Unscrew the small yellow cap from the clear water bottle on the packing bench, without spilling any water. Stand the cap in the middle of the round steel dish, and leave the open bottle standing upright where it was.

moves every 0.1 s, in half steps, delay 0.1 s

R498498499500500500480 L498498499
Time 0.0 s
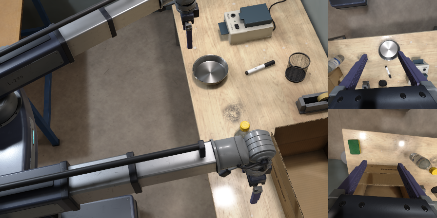C558 R534759344500600500486500599080e509696339 L495759484500600500486500599080e473696470

R497498505505496496500 L502498489498502496500
R496496514511492490500 L507496474497506491500
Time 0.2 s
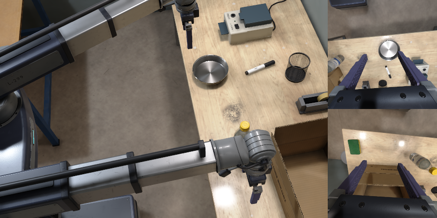C558 R534759344501600501485499599076e509696339 L495759483500600499486501599080e473696470

R492492531522484481500 L516494446491514480500
R490484546534476470500 L524490418488520471500
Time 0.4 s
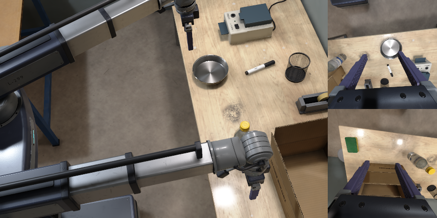C558 R533759347506600507480494598060e505696338 L497759479506600497490503599080e471696467

R487470561543468459500 L531484396486524462500
R485452567547464449500 L537476384485528457500
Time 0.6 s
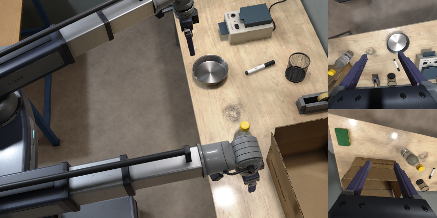C558 R533758351513598518472487595060e502696336 L499759472514599493496508600080e469696465

R485434571546464444500 L539466377485528452500
R485416571545468441500 L539458377487528451500
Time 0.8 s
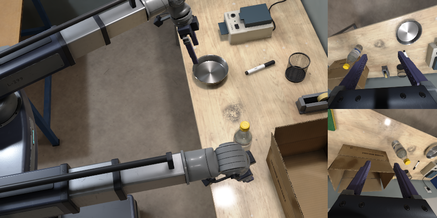C558 R531753358526590535458478588060e493696333 L503756461527595486507512599080e465696458

R483402570543470437500 L538450379489526450500
R483386570542472435500 L541442379492526450500
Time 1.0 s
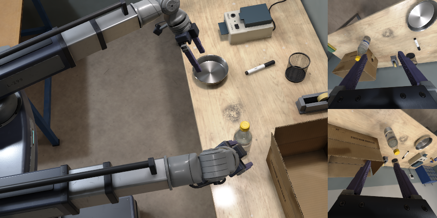C558 R530745365538577551445475579060e483696330 L506752449541589480518514597080e460696452

R483376567539476432500 L539436380493524448500
R482370565536480433500 L537432384495524449500
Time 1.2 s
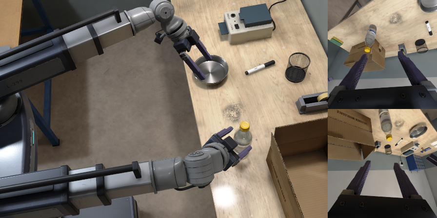C558 R528734372548560564432479571060e475696328 L510747437553581474529512595080e455696445

R482374557531484437500 L532432395496520455500
R486388548526490445500 L527438410497516460500
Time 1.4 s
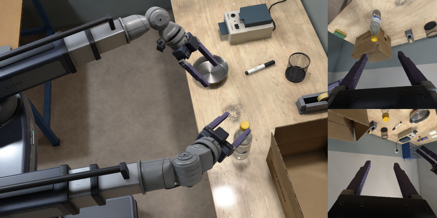C558 R526720379556537574423489563060e466696328 L515739424565568467539506592080e451696435

R489414536520494458500 L520452436498510470500
R491438525514496471500 L512464455500508478500
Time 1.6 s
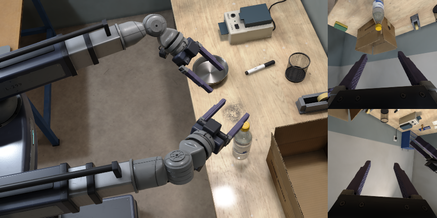C558 R525711383559523577421497561060e463696330 L517735417571561464543502590080e449696430

R495460516509496482500 L507478474499504487500
L503488488
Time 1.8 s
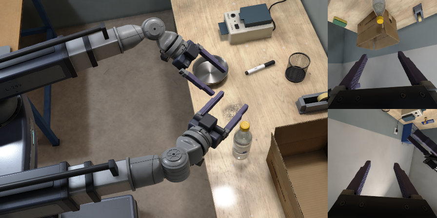C558 R524708384559518578420500560060e463696330 L518733414573558463545500589080e449696429

hold
hold
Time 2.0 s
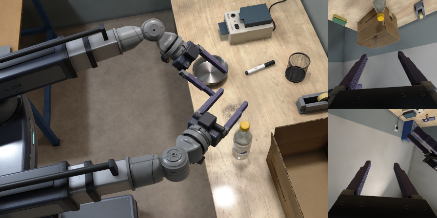C558 R524706385559516579420500560060e463696330 L518732413574557463545500589080e448696428

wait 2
R498498499
hold
L498498499
hold
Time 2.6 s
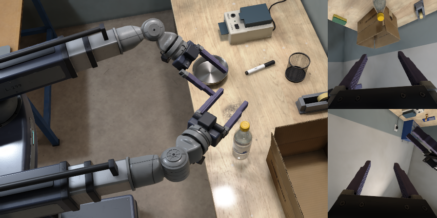C558 R524706384559516579420500560060e463696330 L518732413574557463545500589080e448696428

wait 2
L500500500
R498506499e500508500 L500506500e500508500
R498516499e500518500 L498516499e500518500
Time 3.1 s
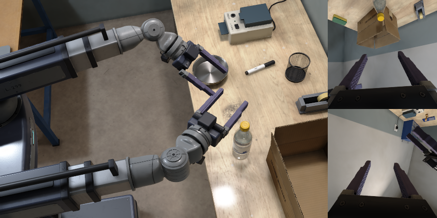C558 R524707384559516579420500560060e463697330 L518732413573557463545500589080e448697428

R500526500e500530500 L498526499e497530501
R500536500e500538500 L498534499e498538499
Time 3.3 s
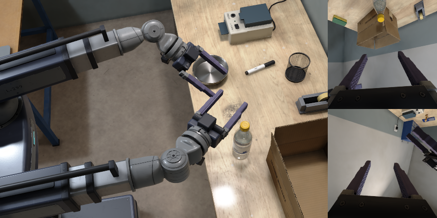C558 R524709384559516579420500560060e462699330 L518735413573557463545500589080e448699428

R500544500e500544500 L500544500e500544500
R498552499e500548500 L500552500e503548499
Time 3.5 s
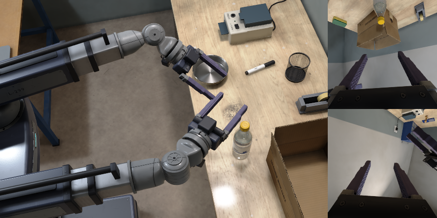C558 R524713384559516579420500560060e463703330 L518739413574557463545500589080e448703428

R498558499e500550500 L500560500e506550499
R498560499e500550500 L500560500e504550498
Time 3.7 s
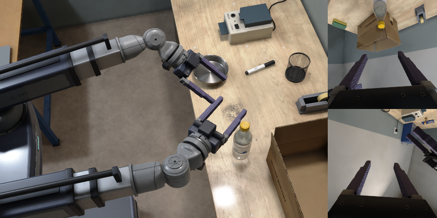C558 R524719384559516579420500560060e462708330 L518745413573557463545500589080e448708428

R500558500e502548501 L500558500499500497500e503548499
R500552500e500550500 L498552499e500550500
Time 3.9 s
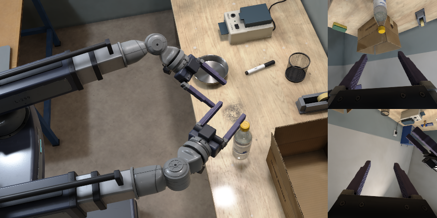C558 R524723384559517579420500560060e462711330 L518749413573558463545500589080e449711428

R500554500e500550500 L498554499e500550500
R498552499e500550500 L498554499e500550500
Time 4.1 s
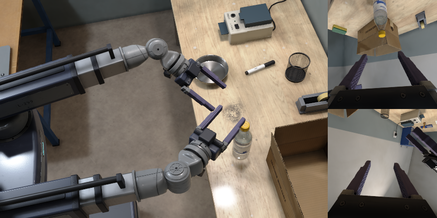C558 R524729385559517579420500560060e463718330 L518755413573558463545500589080e448718428

R498552499e500550500 L500554500e502550501
R500552500e500550500 L500554500e502550501
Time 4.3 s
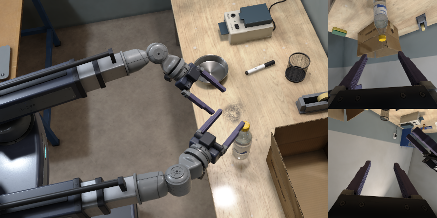C558 R524734384559517579420500560060e462723330 L518760413573558463545500589080e449723428

R500552500e500550500 L500554500e502550501
R500554500e500550500 L500554500e500550500
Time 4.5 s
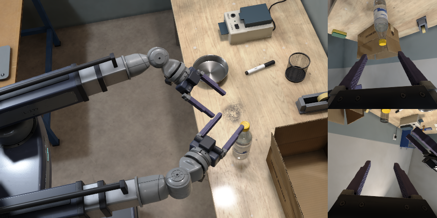C558 R524739385559517579420500560060e463728330 L518765413573558463545500589080e449728428

R498554499e500550500 L498554499e500550500
R498554499e500550500 L498554499e500550500
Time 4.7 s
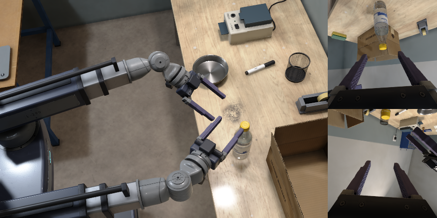C558 R524744385559517579420500560060e463733330 L518770413573558463545500589080e449733428

R498552499504500498500e500550500 L498554499e500550500
R500552500e500550500 L500552500e502550501
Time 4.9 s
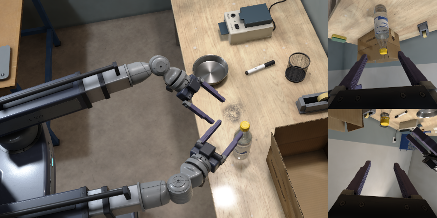C558 R524748384559517579420500560060e463736330 L518774413573558463545500589080e449736428

R500550500e500550500 L500552500e502550501
R500552500e500550500 L500554500e502550501
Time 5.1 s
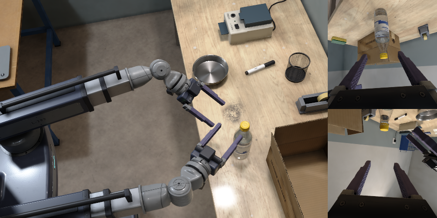C558 R524754385559517579420500560060e463743330 L518780413573558463545500589080e449743428

R500554500e500550500 L500554500e503550499
R500554500e500550500 L498554499e502550501
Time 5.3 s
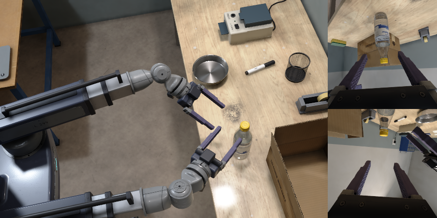C558 R524759385559517579420500560060e463748330 L518785413573558463545500589080e449748428

R498552499e500550500 L498552499e500550500
R498552499e498550499 L498552499e500550500
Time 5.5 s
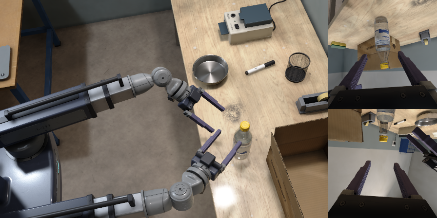C558 R524764385559517579420500560060e463753330 L518790413573558463545500589080e448753428

R498552499e500550500 L500554500e502550501
R500552500e500550500 L500554500e502550501
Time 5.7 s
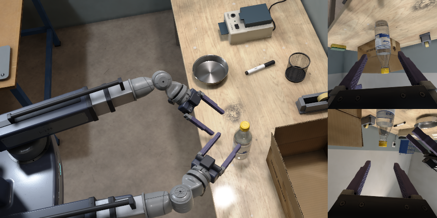C558 R524768384559517579420500560060e462756330 L518793413573558463545500589080e448756428

R500548500e500550500 L500550500e500550500
R500540500e500548500 L500542500e496548502
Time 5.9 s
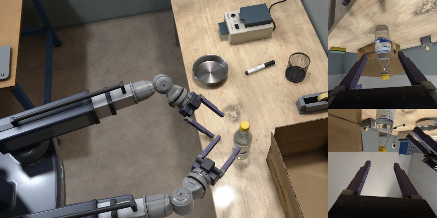C558 R524773385559517579420500560060e463761330 L518799413573558463545500589080e448761428

R498532499e498540499 L500532500e496540502
R499522497e498526499 L498520499e499526502
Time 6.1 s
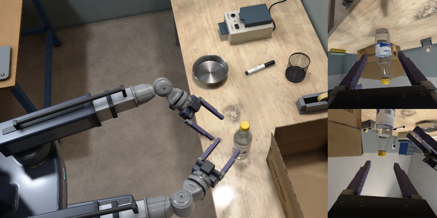C558 R524777385559516579420500560060e463766330 L518803413574557463545500589080e448766428

L498508499
hold
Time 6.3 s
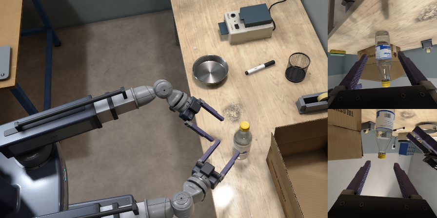C558 R524779384559515579420500560060e462769330 L518805413574556463545500589080e448769428

R500498500
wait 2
R501500503500500500489 L503500499
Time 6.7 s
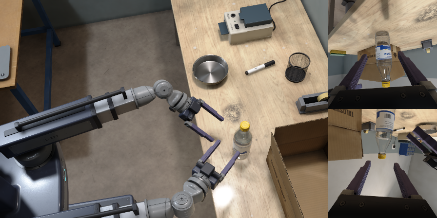C558 R524779384559516579420500560060e463769330 L518805413574557463545500589080e448769428

R511500516 L518502490
R525502535 L536502481502500501500
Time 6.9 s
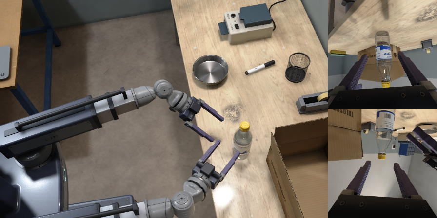C558 R524779385559516579420500560060e463769330 L518805413574557463545500589080e448769428

R541504555499500502500 L557504470501500503500
R552502567 L573502464501500503500
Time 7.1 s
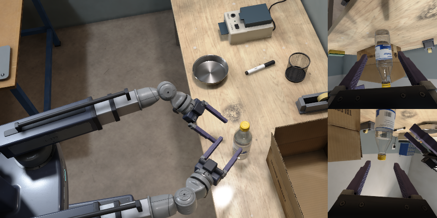C558 R527780389559516579420500560058e465769333 L522805411574557463545500589080e451769427

R556500572 L581500460
R553500570 L577498459
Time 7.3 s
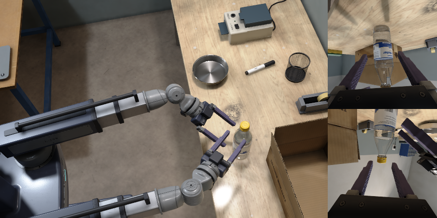C558 R532780396559516579420500560049e470769338 L530806407573558463545500589080e458769425

R541500558 L562498466
R529498540 L543498478
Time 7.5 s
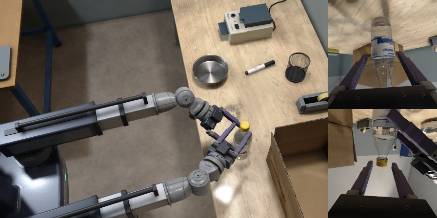C558 R539780404559517579420500560049e478769347 L539806403573558463545500589080e469769421

R513496520500500500500 L522496488
hold
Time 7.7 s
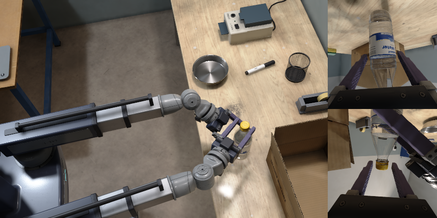C558 R540780406559517579420500560049e480769349 L542806402573558463545500589080e471769420

hold
hold
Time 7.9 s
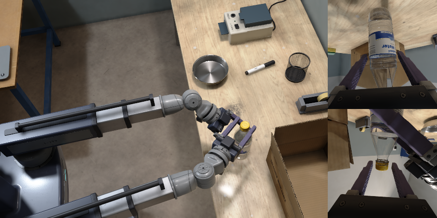C558 R540780406559517579420500560049e480769349 L542806402573558463545500589080e472769420

hold
R500498500500500500460 L498498499500500500474
R500498500500500500460
R498498499500500500460
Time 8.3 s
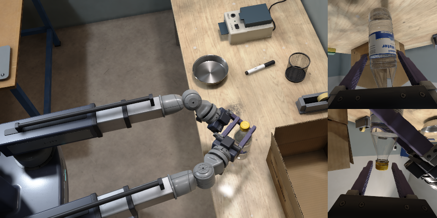C558 R540780406559517579420500560049e480769349 L542806401573558463545500589080e471769419

R498498499500500500460
R498498499500500500462
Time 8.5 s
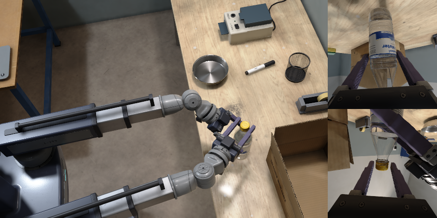C558 R540780406559517579420500560038e480769349 L542806401573558463545500589069e471769419

hold
hold
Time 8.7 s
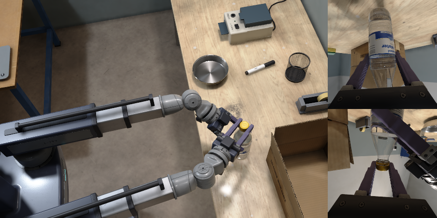C558 R540780406559517579420500560031e480769349 L542806402573558463545500589061e471769420

R498498499500496500500
R497498501500490500500 L498498499500500500492
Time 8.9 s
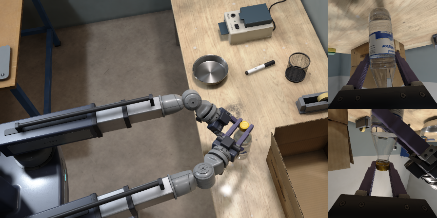C558 R540780406559517579420500560031e480769349 L542806402573558463545500589061e471769420

R497498501500480500500
R496498502500472500500
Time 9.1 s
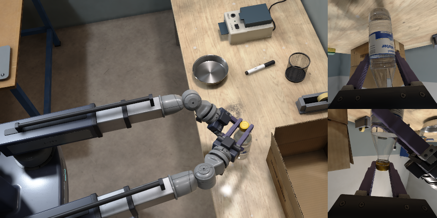C558 R540780406556517581418500557031e482769348 L542806402573558464544500590060e471769419

R496498502500468500500
R494498501498466499500
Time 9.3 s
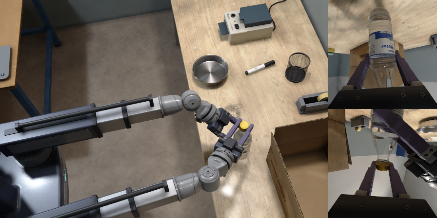C558 R540780407549517586413499550031e486769346 L542806402574558465544500590060e471769419

R494498501498466499500
R494498501500468500500
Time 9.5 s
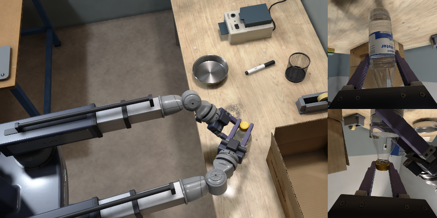C558 R540780407542517589410500543031e489769344 L542806402573558465544500590060e471769419

R496498500500468500500
R496498500500468500500
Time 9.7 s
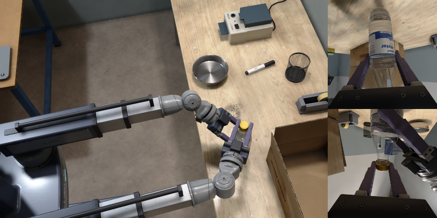C558 R539780407533517593406500533031e495769343 L542806402573558464544500590060e471769419

R497498501500468500500
R497498501500470500500
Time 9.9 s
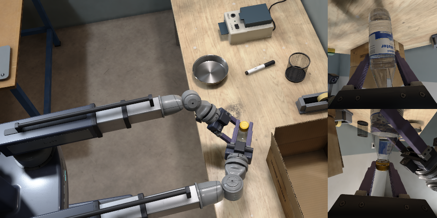C558 R539780407523517596403500523031e500769341 L542806402573558464544500590060e471769419

R497498501500470500500
R496498500500472500500
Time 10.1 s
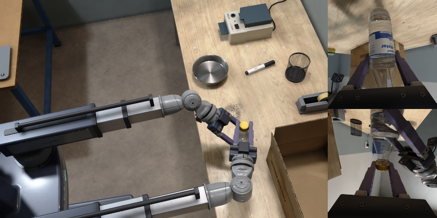C558 R538780407512517598401500513031e506769341 L542806402573558464544500590060e471769419

R497498501500476500500
R497498501500482500519 L498498499500502500520
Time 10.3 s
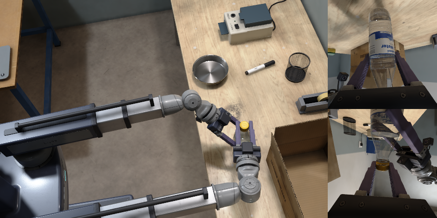C558 R538780407501517599400500501031e514769340 L542806402573558464545500589060e471769419

hold
R500498500
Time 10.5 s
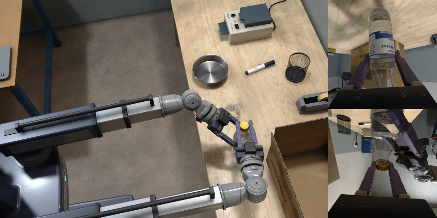C558 R538780407495517598400500495031e517769341 L542806402573558464545500589060e471769419

hold
hold
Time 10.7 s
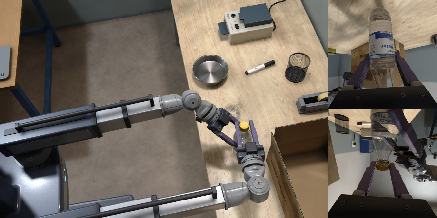C558 R538780407494517598400500494045e517770341 L541806402573558463545500589068e471770419

L500494500
hold
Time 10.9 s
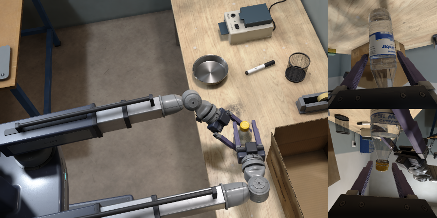C558 R538780407495517598400500495050e517770341 L541806401573558463545500589080e471770419

L500496500
hold
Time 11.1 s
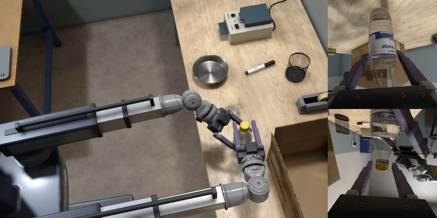C558 R538780407495517598400500495050e517769341 L542806401573558463545500589080e471769420

hold
R498494499 L498494499
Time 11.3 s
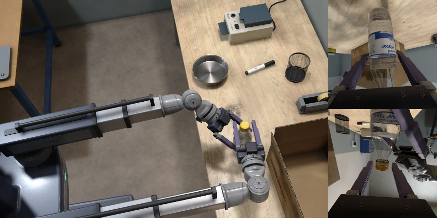C558 R538780407495517598400500495050e517769341 L542806402573558463545500589080e471769420

R498488499e500488500 L498488499e500488500
R498476499e502478501 L498476499e500478500
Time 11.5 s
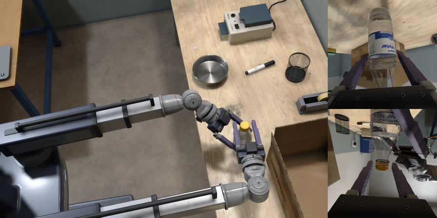C558 R538780407495517598400500495050e517769341 L542806401573558463545500589080e471769419

R498464499e502466501 L500464500e500466500
R498452499e502458501 L499452502e499458502
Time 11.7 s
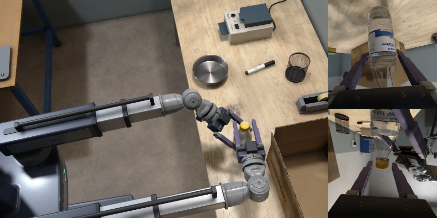C558 R538778407495517598400500495050e517768341 L542804401573558463545500589080e471768419

R498442499e503452499 L497442501e497452501
R498434499e503450499 L497434501e493450503
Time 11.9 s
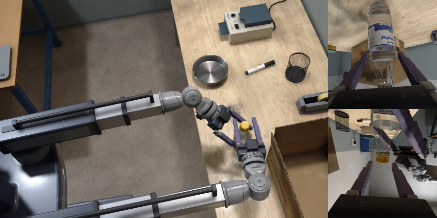C558 R538773407495517598400500495050e516761341 L542799402573558463545500589080e471761420

R498434499e503450499 L498434499e494450501
R500440500e502450501 L500440500e497450501
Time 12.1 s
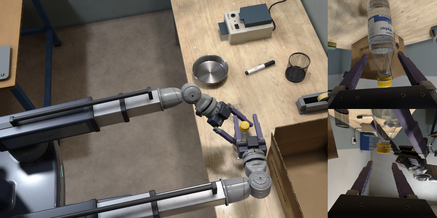C558 R538767407495515599400500495050e516756340 L542793402573557463545500589080e471756420

R499442502e502452501 L498442499e498452499
R499444502e502450501 L498442499e500450500
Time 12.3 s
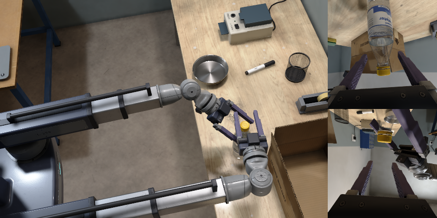C558 R538763407495515599400500495050e517753340 L542789402574556463545500589080e471753420

R497444501e500450500 L498442499e498450499
R498444499e501450498 L498444499e500450500
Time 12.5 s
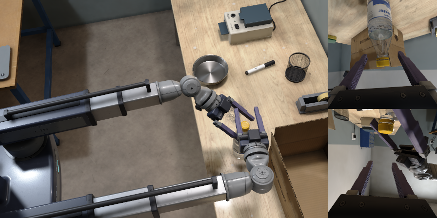C558 R538758407495515599400500495050e517748341 L542784402574556463545500589080e471748420

R498442499e501450498 L498442499e500450500
R498442499e501450498 L498442499e500450500
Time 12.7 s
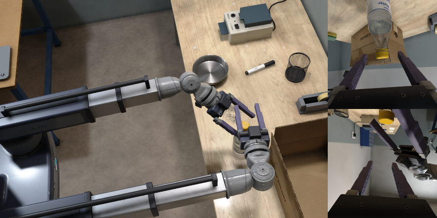C558 R538753407495515599400500495050e517744341 L542779402574557463545500589080e471744420

R498442499e501450498 L500440500e500450500
R498444499e502450501 L500444500e500450500
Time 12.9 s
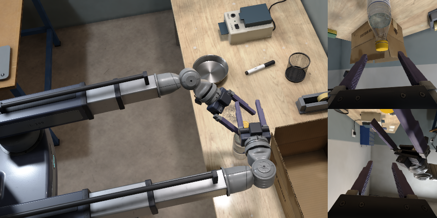C558 R538748407495515599400500495050e517738341 L542774401574557463545500589080e471738420

R498442499e503450499 L500442500e500450500
R498442499e502450501 L498442499e498450499
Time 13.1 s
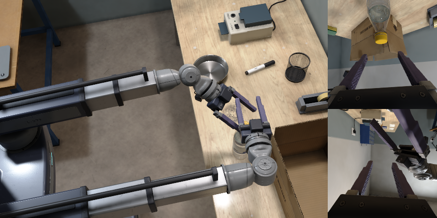C558 R538743407495515599400500495050e517733340 L542769402574556463545500589080e471733420

R498444499e502450501 L498442499e498450499
R498446499e502450501 L497444501e498450499
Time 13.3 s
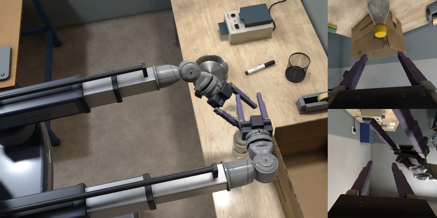C558 R538738407495515599400500495050e517728340 L542764402573557463545500589080e471728420

R498450499e502450501 L497450501e501450498
R497458501e502454501 L498458499e504454498
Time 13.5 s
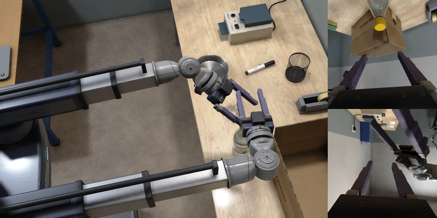C558 R538732407495516599400500495050e517721340 L542758402573557463545500589080e471721420

R499472502e502468501 L498470499e504468498
R499486502
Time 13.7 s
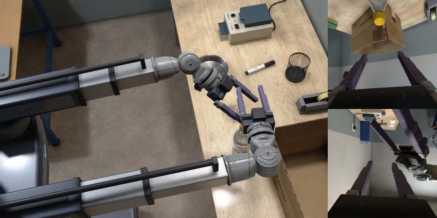C558 R538728407495517598400500495050e516717341 L542754401573558463545500589080e472717419

hold
R498498499
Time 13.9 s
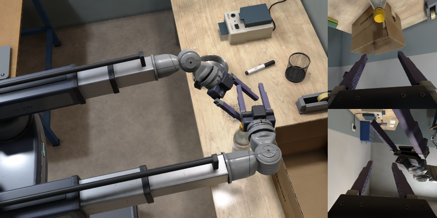C558 R538728407495517598400500495050e517717341 L542753402573558463545500589080e471717420

hold
hold
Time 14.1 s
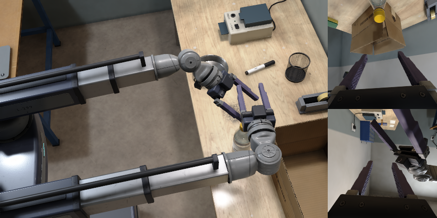C558 R538728407495517598400500495050e517717341 L542754402573558463545500589080e471717420

R499498487 L497500501506504499480
R502498475 L494506501513508499500
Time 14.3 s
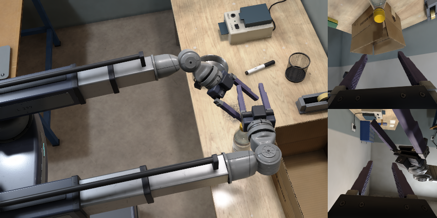C558 R538728407495517598400500495050e517717341 L542754402573558463545500589080e471717420

R506498454 L492516502526518500500
R508496441 L491528503537526502500
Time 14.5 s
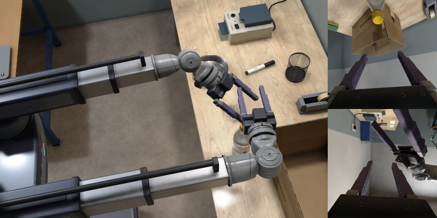C558 R539728403495517598400500495050e517717337 L541755402571561464550493586078e472717419

R507498426 L491540503546534506500
R509498420 L490550505551538509500
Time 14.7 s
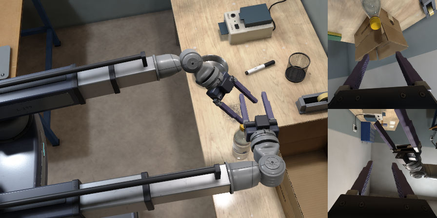C558 R539728398495517598400500495050e517717334 L540758402568565465557484581065e473717419

R510498418 L489554502553544513500
R511498421 L491556503553548518500
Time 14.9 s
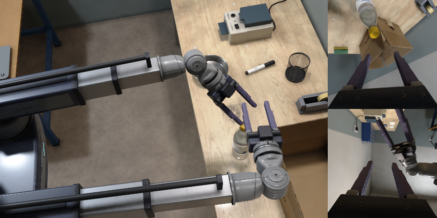C558 R540728390495517598400500495050e518717328 L539763403561573469567473569060e476717418

R508498424 L493554503552550522500
R507498431 L493550503550552525500
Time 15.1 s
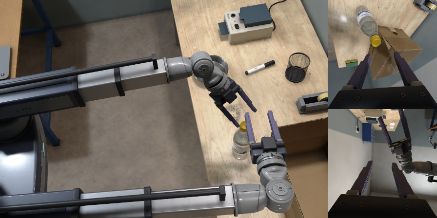C558 R542728382495517598400500495050e519717321 L539768403551582473579467551060e480717416

R508498436 L496546500545554529500
R508498441 L497540501543556533500
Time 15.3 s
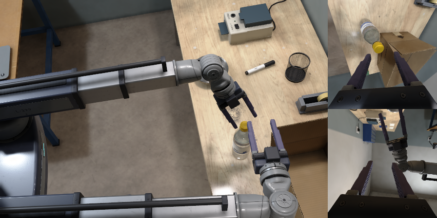C558 R542728376495517598400500495050e520717315 L538773403540589480589467531060e487717414

R505498448 L500532500538554534500
R504498457 L497522501533552533500
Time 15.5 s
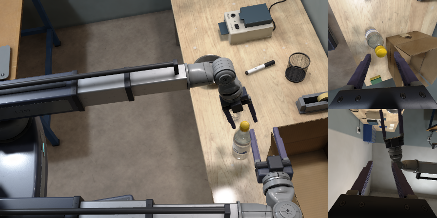C558 R543728370495517598400500495050e521717310 L538777403526596486596475509060e495717410

R502498468 L497512501525544531500
R501496479 L497504501519536526500
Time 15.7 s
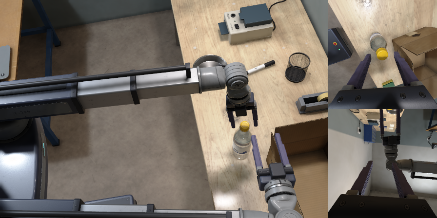C558 R544728366495517598400500495050e522717306 L538779403514599493598486490060e503717407

R500496488 L497500501511526519500
R499498494 L498498499507516514500
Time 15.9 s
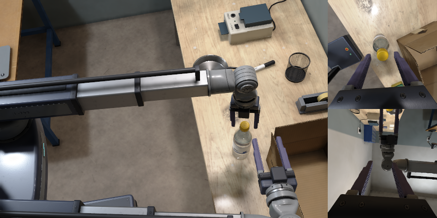C558 R544728364495517598400500495050e522717304 L538780403505600498598495478060e509717404

L497498501505508508500
hold
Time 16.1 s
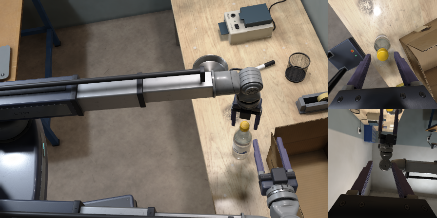C558 R544728363495517598400500495050e522717303 L538780403500600500596500474060e513717402

hold
hold
hold
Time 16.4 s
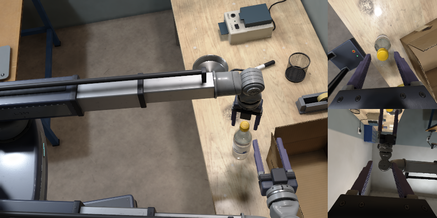C558 R544728363495517598400500495050e522717303 L538780403500600500596500473060e513717402

hold
hold
R496496502
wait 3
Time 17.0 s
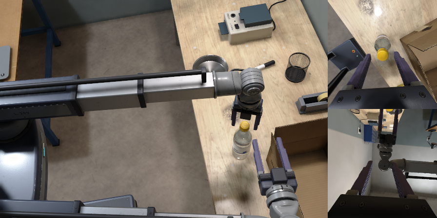C558 R544728364495517598400500495050e522717304 L538780403500600500596500473060e513717402

L499498502500500500496
hold
hold
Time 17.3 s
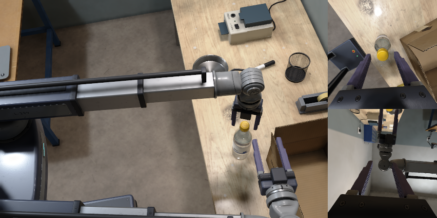C558 R544728364495517598400500495050e522717304 L538780403500600500596500473058e513717402

L497498501
L497498501500500500496
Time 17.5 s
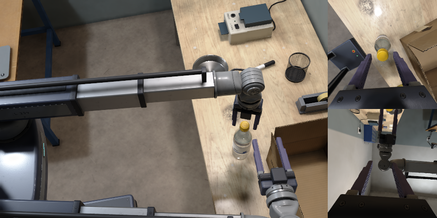C558 R544728364495517598400500495050e522717304 L538780403500600500596500473056e513717402

hold
L497498501498500499496
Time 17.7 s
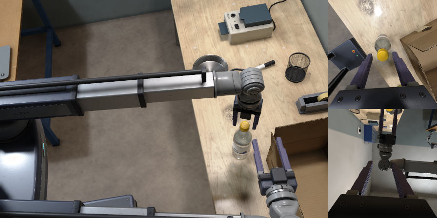C558 R544728364495517598400500495050e522717304 L538780403500600500596500473052e513717402

hold
L498498499500500500496
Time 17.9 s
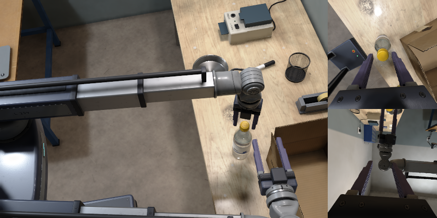C558 R544728364495517598400500495050e522717304 L538780403500600499596500473048e513717403

hold
L498498499500500500496
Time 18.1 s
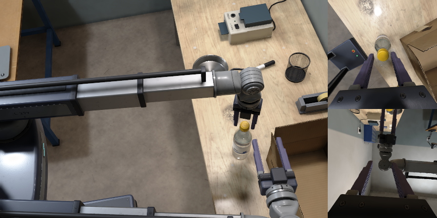C558 R544728364495517598400500495050e522717303 L538780403500600500596500473044e513717402

hold
L497498501500500500496
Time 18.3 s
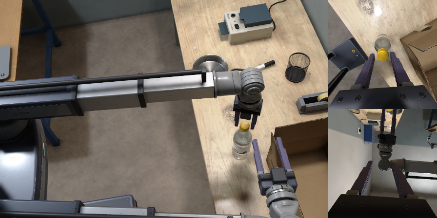C558 R544728364495517598400500495050e522717304 L538780403500600500596500473040e513717402

hold
L499498502500500500496
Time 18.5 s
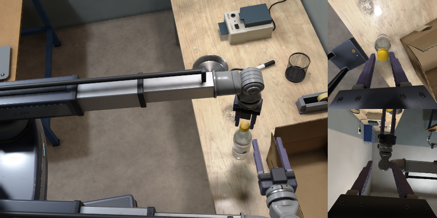C558 R544728364495517598400500495050e522717303 L538780403500600500596500473036e513717402

hold
L499498502500500500496
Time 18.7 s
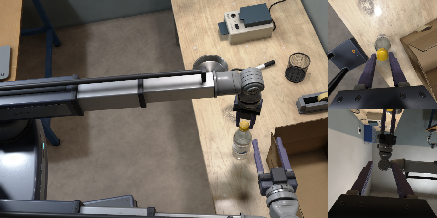C558 R544728364495517598400500495050e522717303 L538780403500600500596500473032e513717403

hold
L497498501500500500496
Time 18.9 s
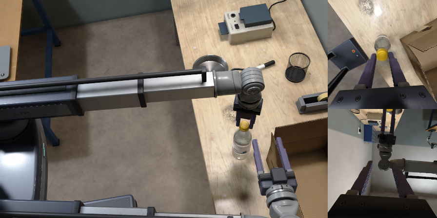C558 R544728364495517598400500495050e522717303 L538780403500600500596500473031e513717403

hold
hold
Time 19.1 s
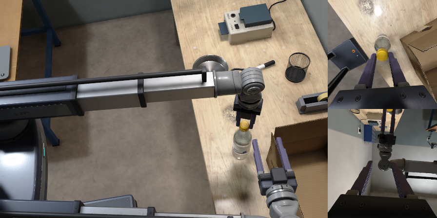C558 R544728364495517598400500495050e522717303 L538780403500600500596500473031e513717403

R497498501
R497500501 L498500499
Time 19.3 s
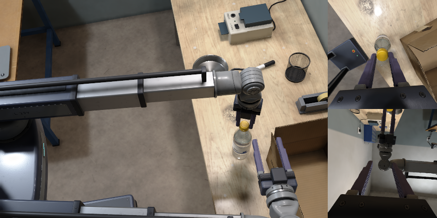C558 R544728364495517598400500495050e522717303 L538780403500600500596500473031e513717403

hold
hold
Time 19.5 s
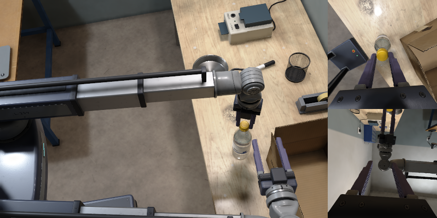C558 R544728364495517598400500495050e522717304 L538780403500600500596500473031e513717402

hold
hold
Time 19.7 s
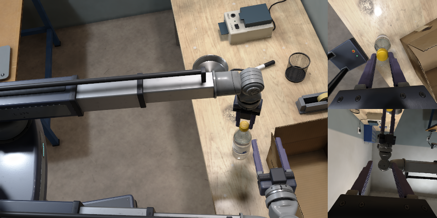C558 R544728364495517598400500495050e522717304 L538780403500600500596500473031e513717402

L499500502500482500500
L499500502500460500500
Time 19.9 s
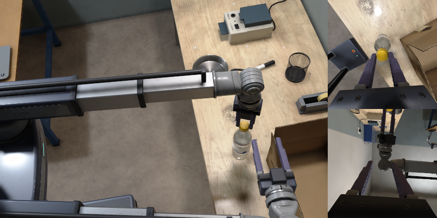C558 R544728364495517598400500495050e522717304 L538780403500600500596500474031e513717402

L499500502500426500500
L499500502500400500500
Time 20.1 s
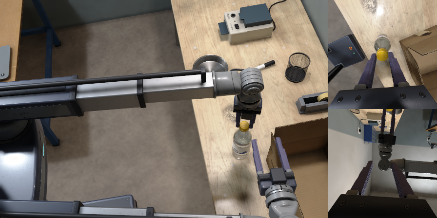C558 R544728364495517598400500495050e522717304 L538780403500600500599500489031e513717402

R502502501 L499500502500384500500
L499500502499380502500
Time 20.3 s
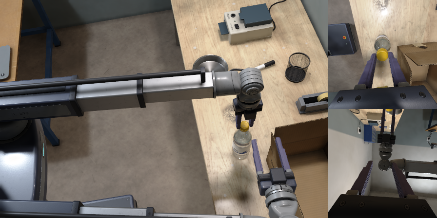C558 R544728364495517598400500495050e522717304 L538780403501600500594499533031e513717402

L499502502499376502500
L499502502499378502500
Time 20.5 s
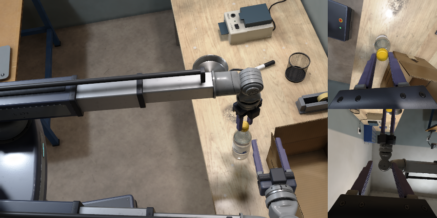C558 R544728363495517598400500495050e522717304 L538780403501600500573500568031e513717403

L499500502500378500500
L499500502500378500500
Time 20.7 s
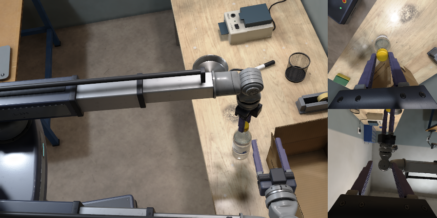C558 R544728363495517598400500495050e522717303 L538780403501600500541500591031e513717402

L499500502499376502500
L499500502499376502500
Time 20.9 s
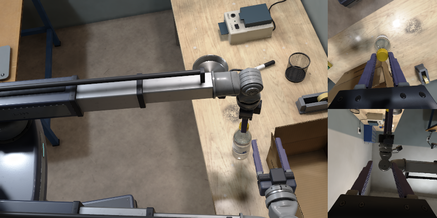C558 R544728363495517598400500495050e522717303 L538780403501600500502500600031e513717402

L499500502499376502500
L497500501500378500500
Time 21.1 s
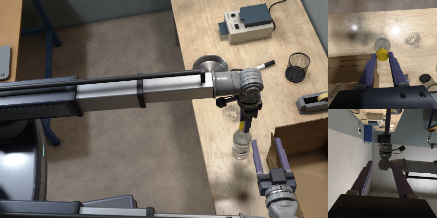C558 R544728363495517598400500495050e522717303 L538780403501600500462500593031e513717402

L497500501500376500500
L500500500499376502500
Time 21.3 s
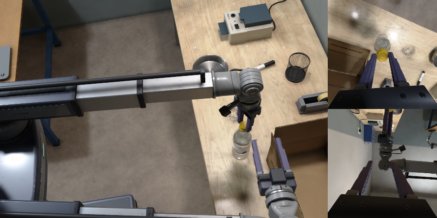C558 R544728363495517598400500495050e522717303 L538780403501600500436500577031e513717402

L500500500499378502500
L499500502499376502500
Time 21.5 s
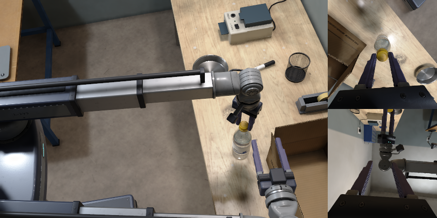C558 R544728363495517598400500495050e522717303 L538780403500600500407500537031e513717402

L497500501500376500500
L499500502499376502500
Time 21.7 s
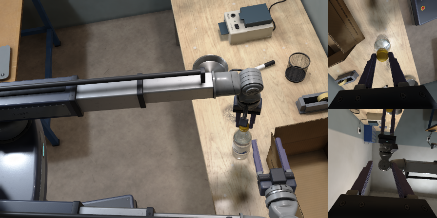C558 R544728363495517598400500495050e522717303 L538780403501600500400501507031e513717402

L500500500499376502500
L500500500499378502500
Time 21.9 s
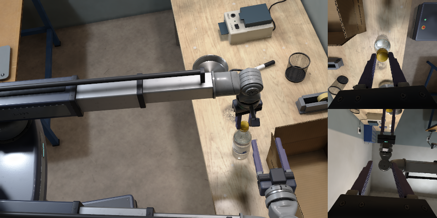C558 R544728363495517598400500495050e522717303 L538780403500600500409500458031e513717402

L498500499499380502500
L497500501499388502500
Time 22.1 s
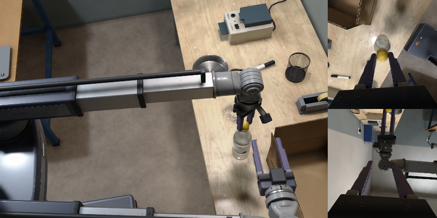C558 R544728363495517598400500495050e522717303 L538780403500600500426500433031e513717402

L499500502500410500500
L499500502500438500500
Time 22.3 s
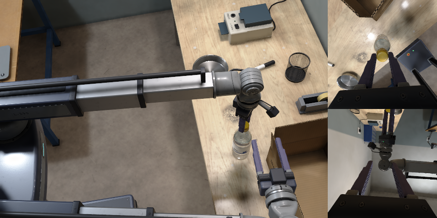C558 R544728363495517598400500495050e522718303 L538780403500600500454500411031e513718402

L500500500500466500500
hold
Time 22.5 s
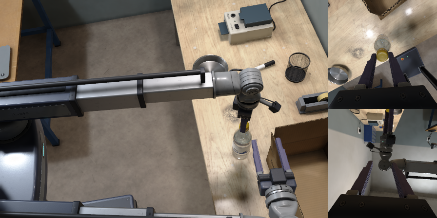C558 R544728363495517598400500495050e522718303 L538780403501600500472500404031e513718402

hold
hold
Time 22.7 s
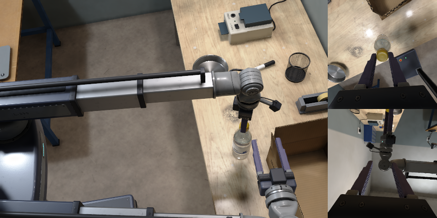C558 R544728364495517598400500495050e522718303 L538780403501600500473500404031e513718402

R502494501 L500494500
R502480501e502480501 L499480502e503480499
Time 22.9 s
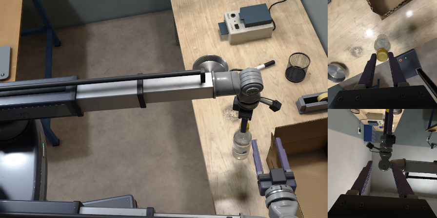C558 R544728364495517598400500495050e522717303 L538780403500600500473500404031e513717402

R499464502e502464501 L499464502e503464499
R497450501e502454501 L496450500e503454499
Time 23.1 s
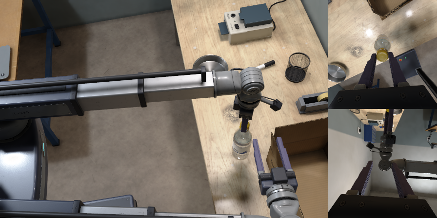C558 R545726364495517598400499495050e522716303 L538779403500600500473500404031e513716402

R496454500e502458501 L496454500e503458499
R497468501e503472499 L498468499e503472499
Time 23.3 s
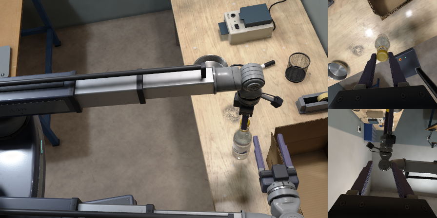C558 R544721364495517598400500495050e522710304 L538773403500600500473500404031e513710402

hold
hold
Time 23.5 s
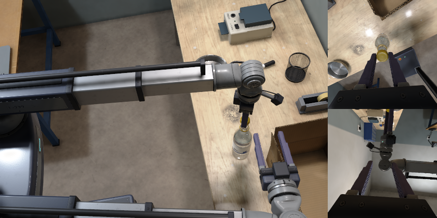C558 R544719364495517598400500495050e522709303 L538771403500600500473500404031e513709402

hold
L497498501
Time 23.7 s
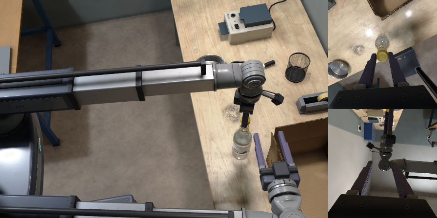C558 R544719364495517598400500495050e522709304 L538771403500600500473500404031e513709402

hold
L497498505
L494498520
L487498542
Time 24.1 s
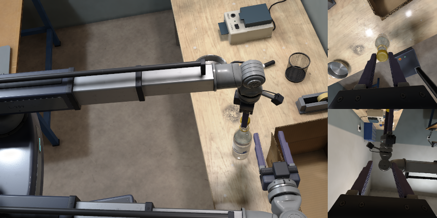C558 R544719364495517598400500495050e522709304 L538771404500600500473500404031e512709403

L482498572
R497498501 L475498598
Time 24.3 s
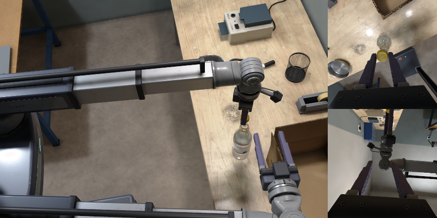C558 R544719364495517598400500495050e522709304 L537771408500600500473500404031e511709409

L470498624
L465498639
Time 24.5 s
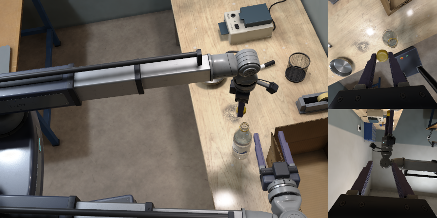C558 R544719364495517598400500495050e522709304 L535771419500600500473500404031e508709418

L465498646502500501500
L464498644
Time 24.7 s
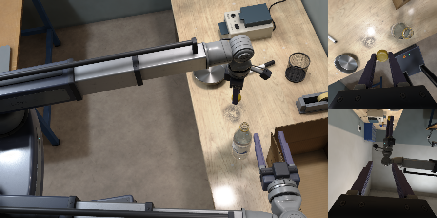C558 R544719364495517598400500495050e522709304 L531771432500600500473500404031e506709430

L466498645
L464498644
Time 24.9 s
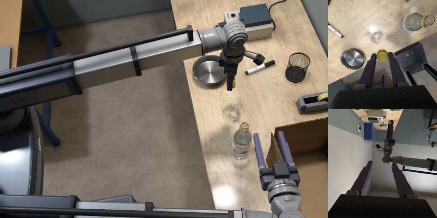C558 R544719364495517598400500495050e522709303 L529771443500600500473500404031e504709436

L464498644
L464498644
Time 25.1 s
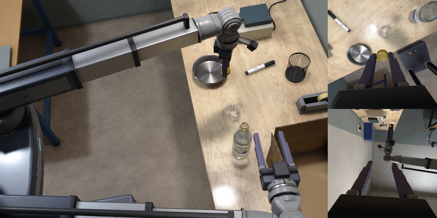C558 R544719364495517598400500495050e522709304 L525771460500600500473500404031e500709454

L467498636
L471498622
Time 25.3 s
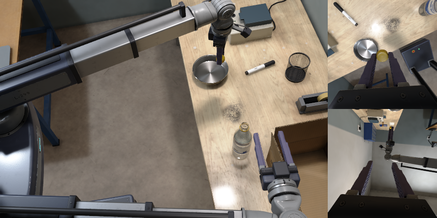C558 R544719364495517598400500495050e522709304 L522771471500600500473500404031e499709461

L474498602
L478498581
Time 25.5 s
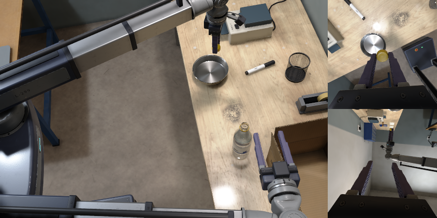C558 R544719364495517598400500495050e522709304 L519771483500600500473500404031e497709471

L485498557
L491498537
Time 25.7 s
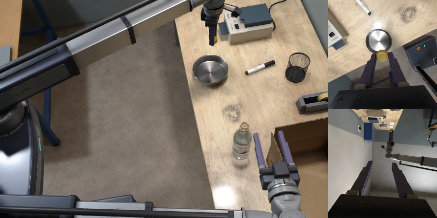C558 R544719364495517598400500495050e522709304 L517771492500600500473500404031e495709479

L494498517
hold
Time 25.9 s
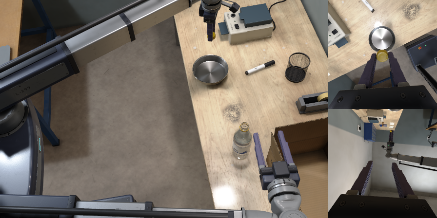C558 R544719364495517598400500495050e522709304 L516772497500600500473500404031e495709483

hold
hold
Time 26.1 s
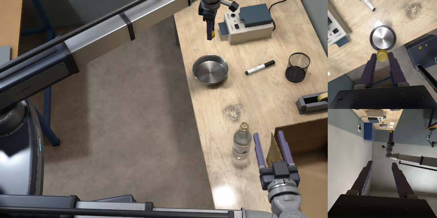C558 R544719364495517598400500495050e522709304 L516772497500600500473500404031e494709483

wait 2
L499496497
hold
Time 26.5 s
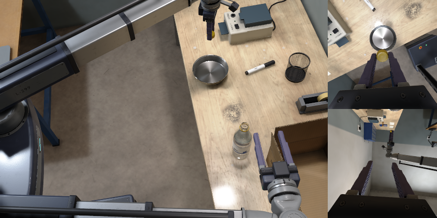C558 R544719364495517598400500495050e522709304 L516772497500600500473500404031e494709483

L499496497
hold
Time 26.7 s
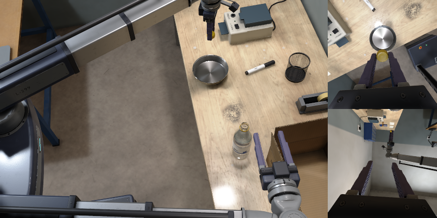C558 R544719364495517598400500495050e522709304 L516772497500600500473500404031e495709483

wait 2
R498500499 L498500499
R498508499e502510501 L498506499e501510503
R498520499e502522501 L498518499e501522503
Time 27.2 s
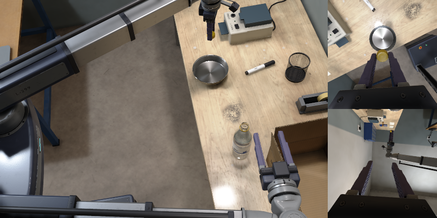C558 R544720364495517598400500495050e522709304 L516772497500600500473500404031e495709483

R498532499e502534501 L498532499e501534503
R498542499e502544501 L498542499e501544503
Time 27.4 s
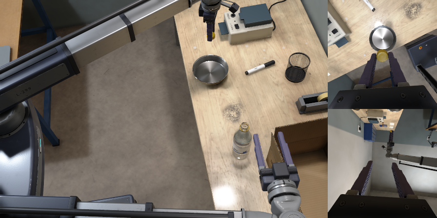C558 R544721364495517598400500495050e522710304 L516773496500600500473500404031e495710483

R498552499e502548501 L498552499e501548503
R498560499e502550501 L498560499e501550503
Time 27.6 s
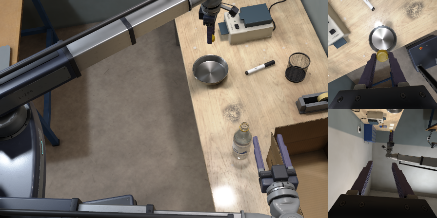C558 R544727364495517598400500495050e522717304 L516779496500600500473500404031e495717483

R498560499e502550501 L498560499e501550503
R498554499e502550501 L498558499e501550503
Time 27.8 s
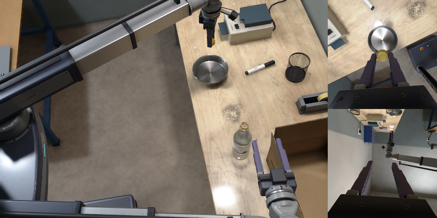C558 R544731364495518598400500495050e522720304 L516783496500600500473500404031e495720483

R498552499e502550501 L498560499e501550503
R498552499e502550501 L498560499e501550503
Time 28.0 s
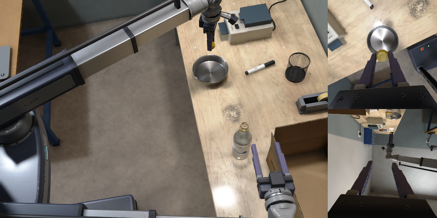C558 R544736364495518598400500495050e522725304 L516787496500600500473500404031e495725483

R498552499e500550500 L498558499e501550503
R498550499e500550500 L500558500e501550503
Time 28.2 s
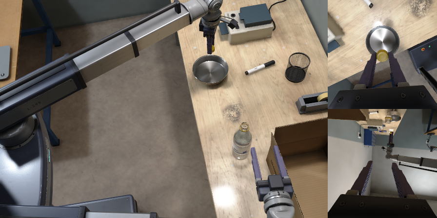C558 R544743364495518598400500495050e522732304 L516794496500600500473500404031e495732483

R497554501e500550500 L500562500e501550503
R498554499e500550500 L498560499e501550503
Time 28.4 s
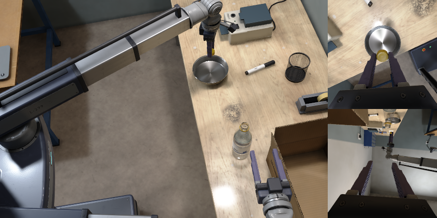C558 R544747364495518598400500495050e522737304 L516799497500600500473500404031e495737483

R498552499e500550500 L498560499e499550502
R498552499e500550500 L498560499e499550502
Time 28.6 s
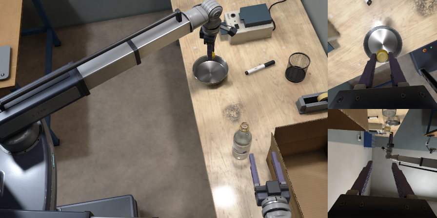C558 R544753364495519598400500495050e522742304 L516804496500600500473500404031e495742483

R497552498e500550500 L498560499e501550503
R498552499e500550500 L498558499e499550502
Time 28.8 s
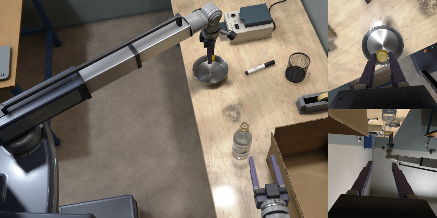C558 R544756364495518598400500495050e522745304 L516807497500600500473500404031e495745483

R498554499e502550501 L498560499e501550503
R498552499e502550501 L498560499e501550503
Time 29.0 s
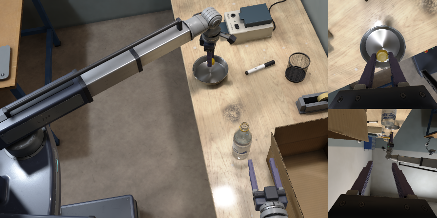C558 R544761364495518598400500495050e522750304 L516812496500600500473500404031e495750483

R497550501e500550500 L498558499e501550503
R498542499e500550500 L498552499e501550503
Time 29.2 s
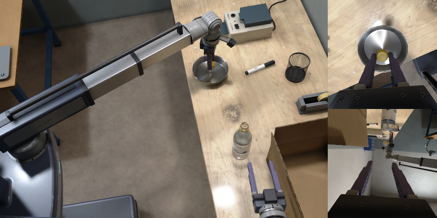C558 R544766364495519598400500495050e522755304 L516817496500600500473500404031e495755483

R498534499e501544498 L498540499e501544503
R498520499e501528498 L500524500e501528503
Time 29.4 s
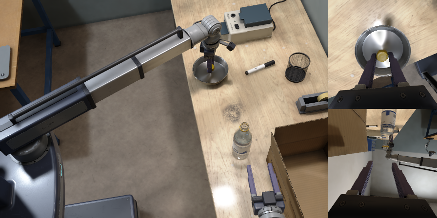C558 R544772364495517598400500495050e522762304 L516824496500600500473500404031e495762483

hold
L498498499
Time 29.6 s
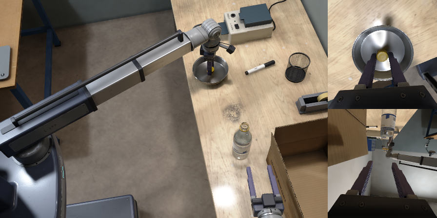C558 R544774364495517598400500495050e522763303 L516826496500600500473500404031e495763483

hold
R498498499
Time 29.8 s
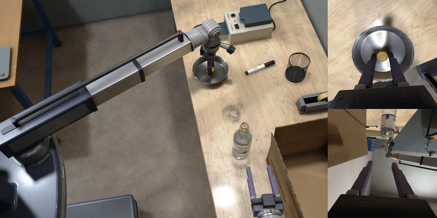C558 R544774364495517598400500495050e522763304 L516826497500600500473500404031e495763483

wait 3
R498500499
L498500499
R498502499 L498502499
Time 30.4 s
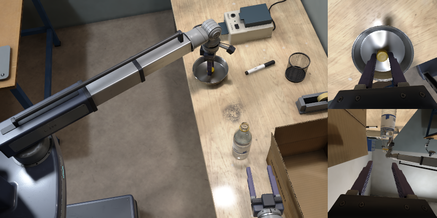C558 R544774364495517598400500495050e522763304 L516826496500600500473500404031e495763483

R498504499 L500504500
R498506499 L500504500
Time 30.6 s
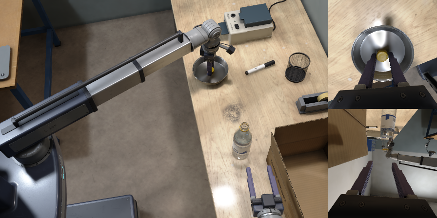C558 R544774364495517598400500495050e522764304 L516826496500600500473500404031e495764483

R498506499 L497506501
R498506499 L497506501
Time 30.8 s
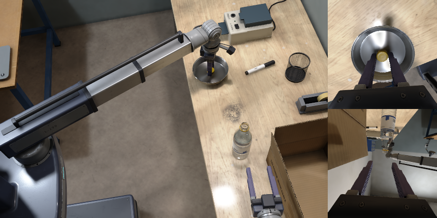C558 R544775364495517598400500495050e522765303 L516827496500600500473500404031e495765483

R498508499 L498508499
R498508499 L498508499
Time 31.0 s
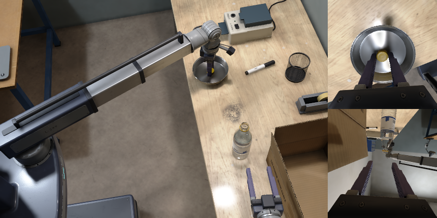C558 R544776364495517598400500495050e522765303 L516828497500600500473500404031e495765483

R500498500e500500500 L498498499e500500500
hold
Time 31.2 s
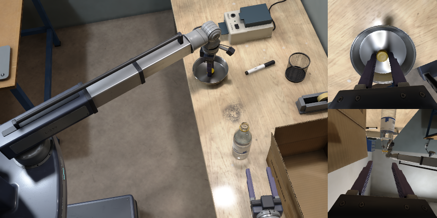C558 R544776363495517598400500495050e522766304 L516828497500600501473501404031e495766483

hold
L498496499
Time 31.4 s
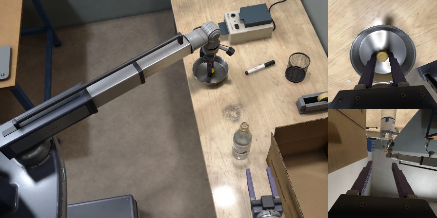C558 R544776364495517598400500495050e522765303 L516828497500600500473500404031e495765483

R497496498
L500496500500500500519
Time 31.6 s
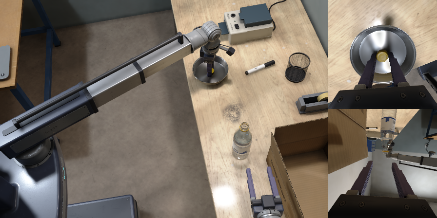C558 R544776364495517598400500495050e522766303 L516828497500600500473500404031e495766483

hold
hold
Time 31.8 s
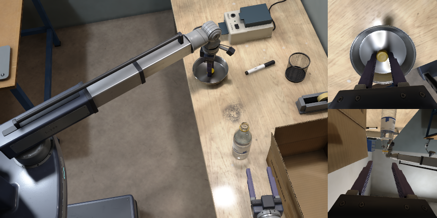C558 R544776364495517598400500495050e522765303 L516828497500600500473500404031e495765483

hold
hold
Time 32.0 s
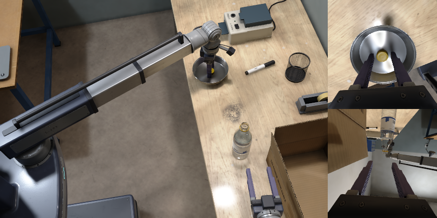C558 R544776364495517598400500495050e522765303 L516828497500600500473500404050e495765483

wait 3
R498494499 L498494499
R498484499e500486500 L498482499e500486500
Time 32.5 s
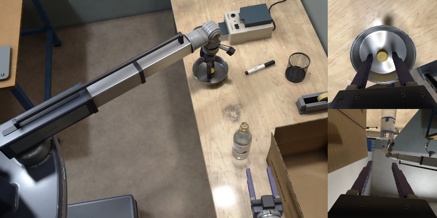C558 R544776364495517598400500495050e522765303 L516828497500600500473500404050e495765483

R498466499e500468500 L498466499e500468500
R497450501e500456500 L498448499e500456500
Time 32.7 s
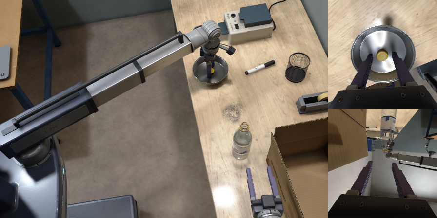C558 R544775364495517598400500495050e522765303 L516827497500600500473500404050e495765483

R497436501e500450500 L498436499e500450500
R498434499e500450500 L498434499e500450500
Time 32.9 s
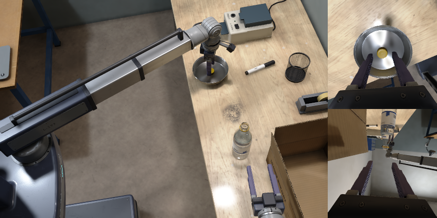C558 R544770364495516599400500495050e522761303 L516822497500600500473500404050e495761483

R498438499e501450498 L498434499e500450500
R498442499e500450500 L498436499e500450500
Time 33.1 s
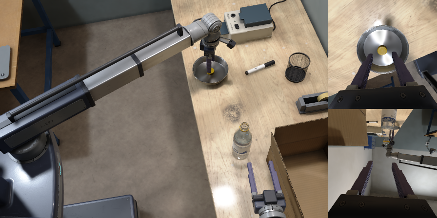C558 R544763364495515599400500495050e522753303 L516816497500600500473500404050e495753483

R498444499e500450500 L498436499e500450500
R498452499e500450500 L497442501e500450500
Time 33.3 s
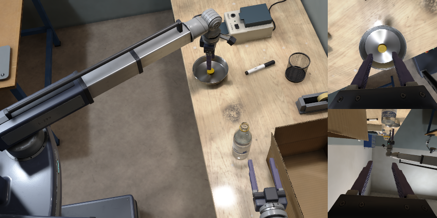C558 R544758364495515599400500495050e522748303 L516811496500600500473500404050e495748483

R498464499e500460500 L499456502e500460500
hold
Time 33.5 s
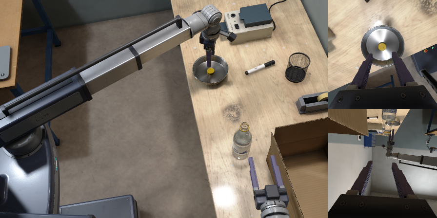C558 R544754364495517598400500495050e522743303 L516806497500600500473500404050e495743483

hold
L498500499
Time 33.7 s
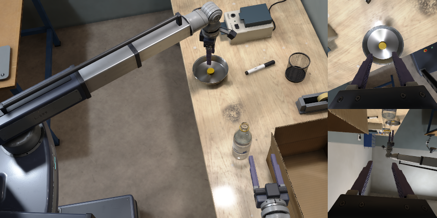C558 R544753364495517598400500495050e522743303 L516805497500600500473500404050e495743483

hold
hold
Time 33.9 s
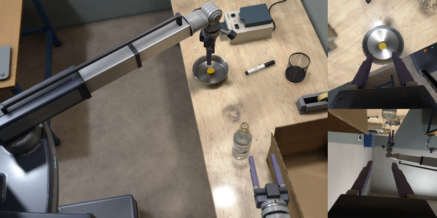C558 R544754364495517598400500495050e522743303 L516806497500600500473500404050e495743483

hold
R498498499
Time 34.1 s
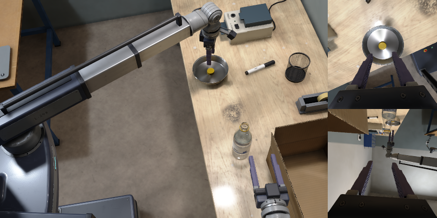C558 R544754364495517598400500495050e522743303 L516806497500600500473500404050e495743483

hold
hold
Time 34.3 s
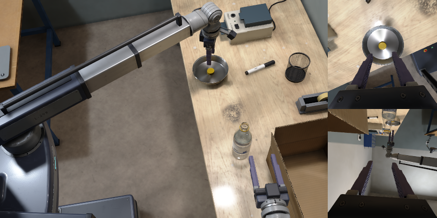C558 R544754364495517598400500495050e522743303 L516806497500600500473500404050e495743483

hold
hold
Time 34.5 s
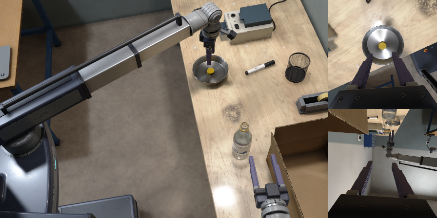C558 R544754364495517598400500495050e522743303 L516806497500600500473500404050e495743483

done
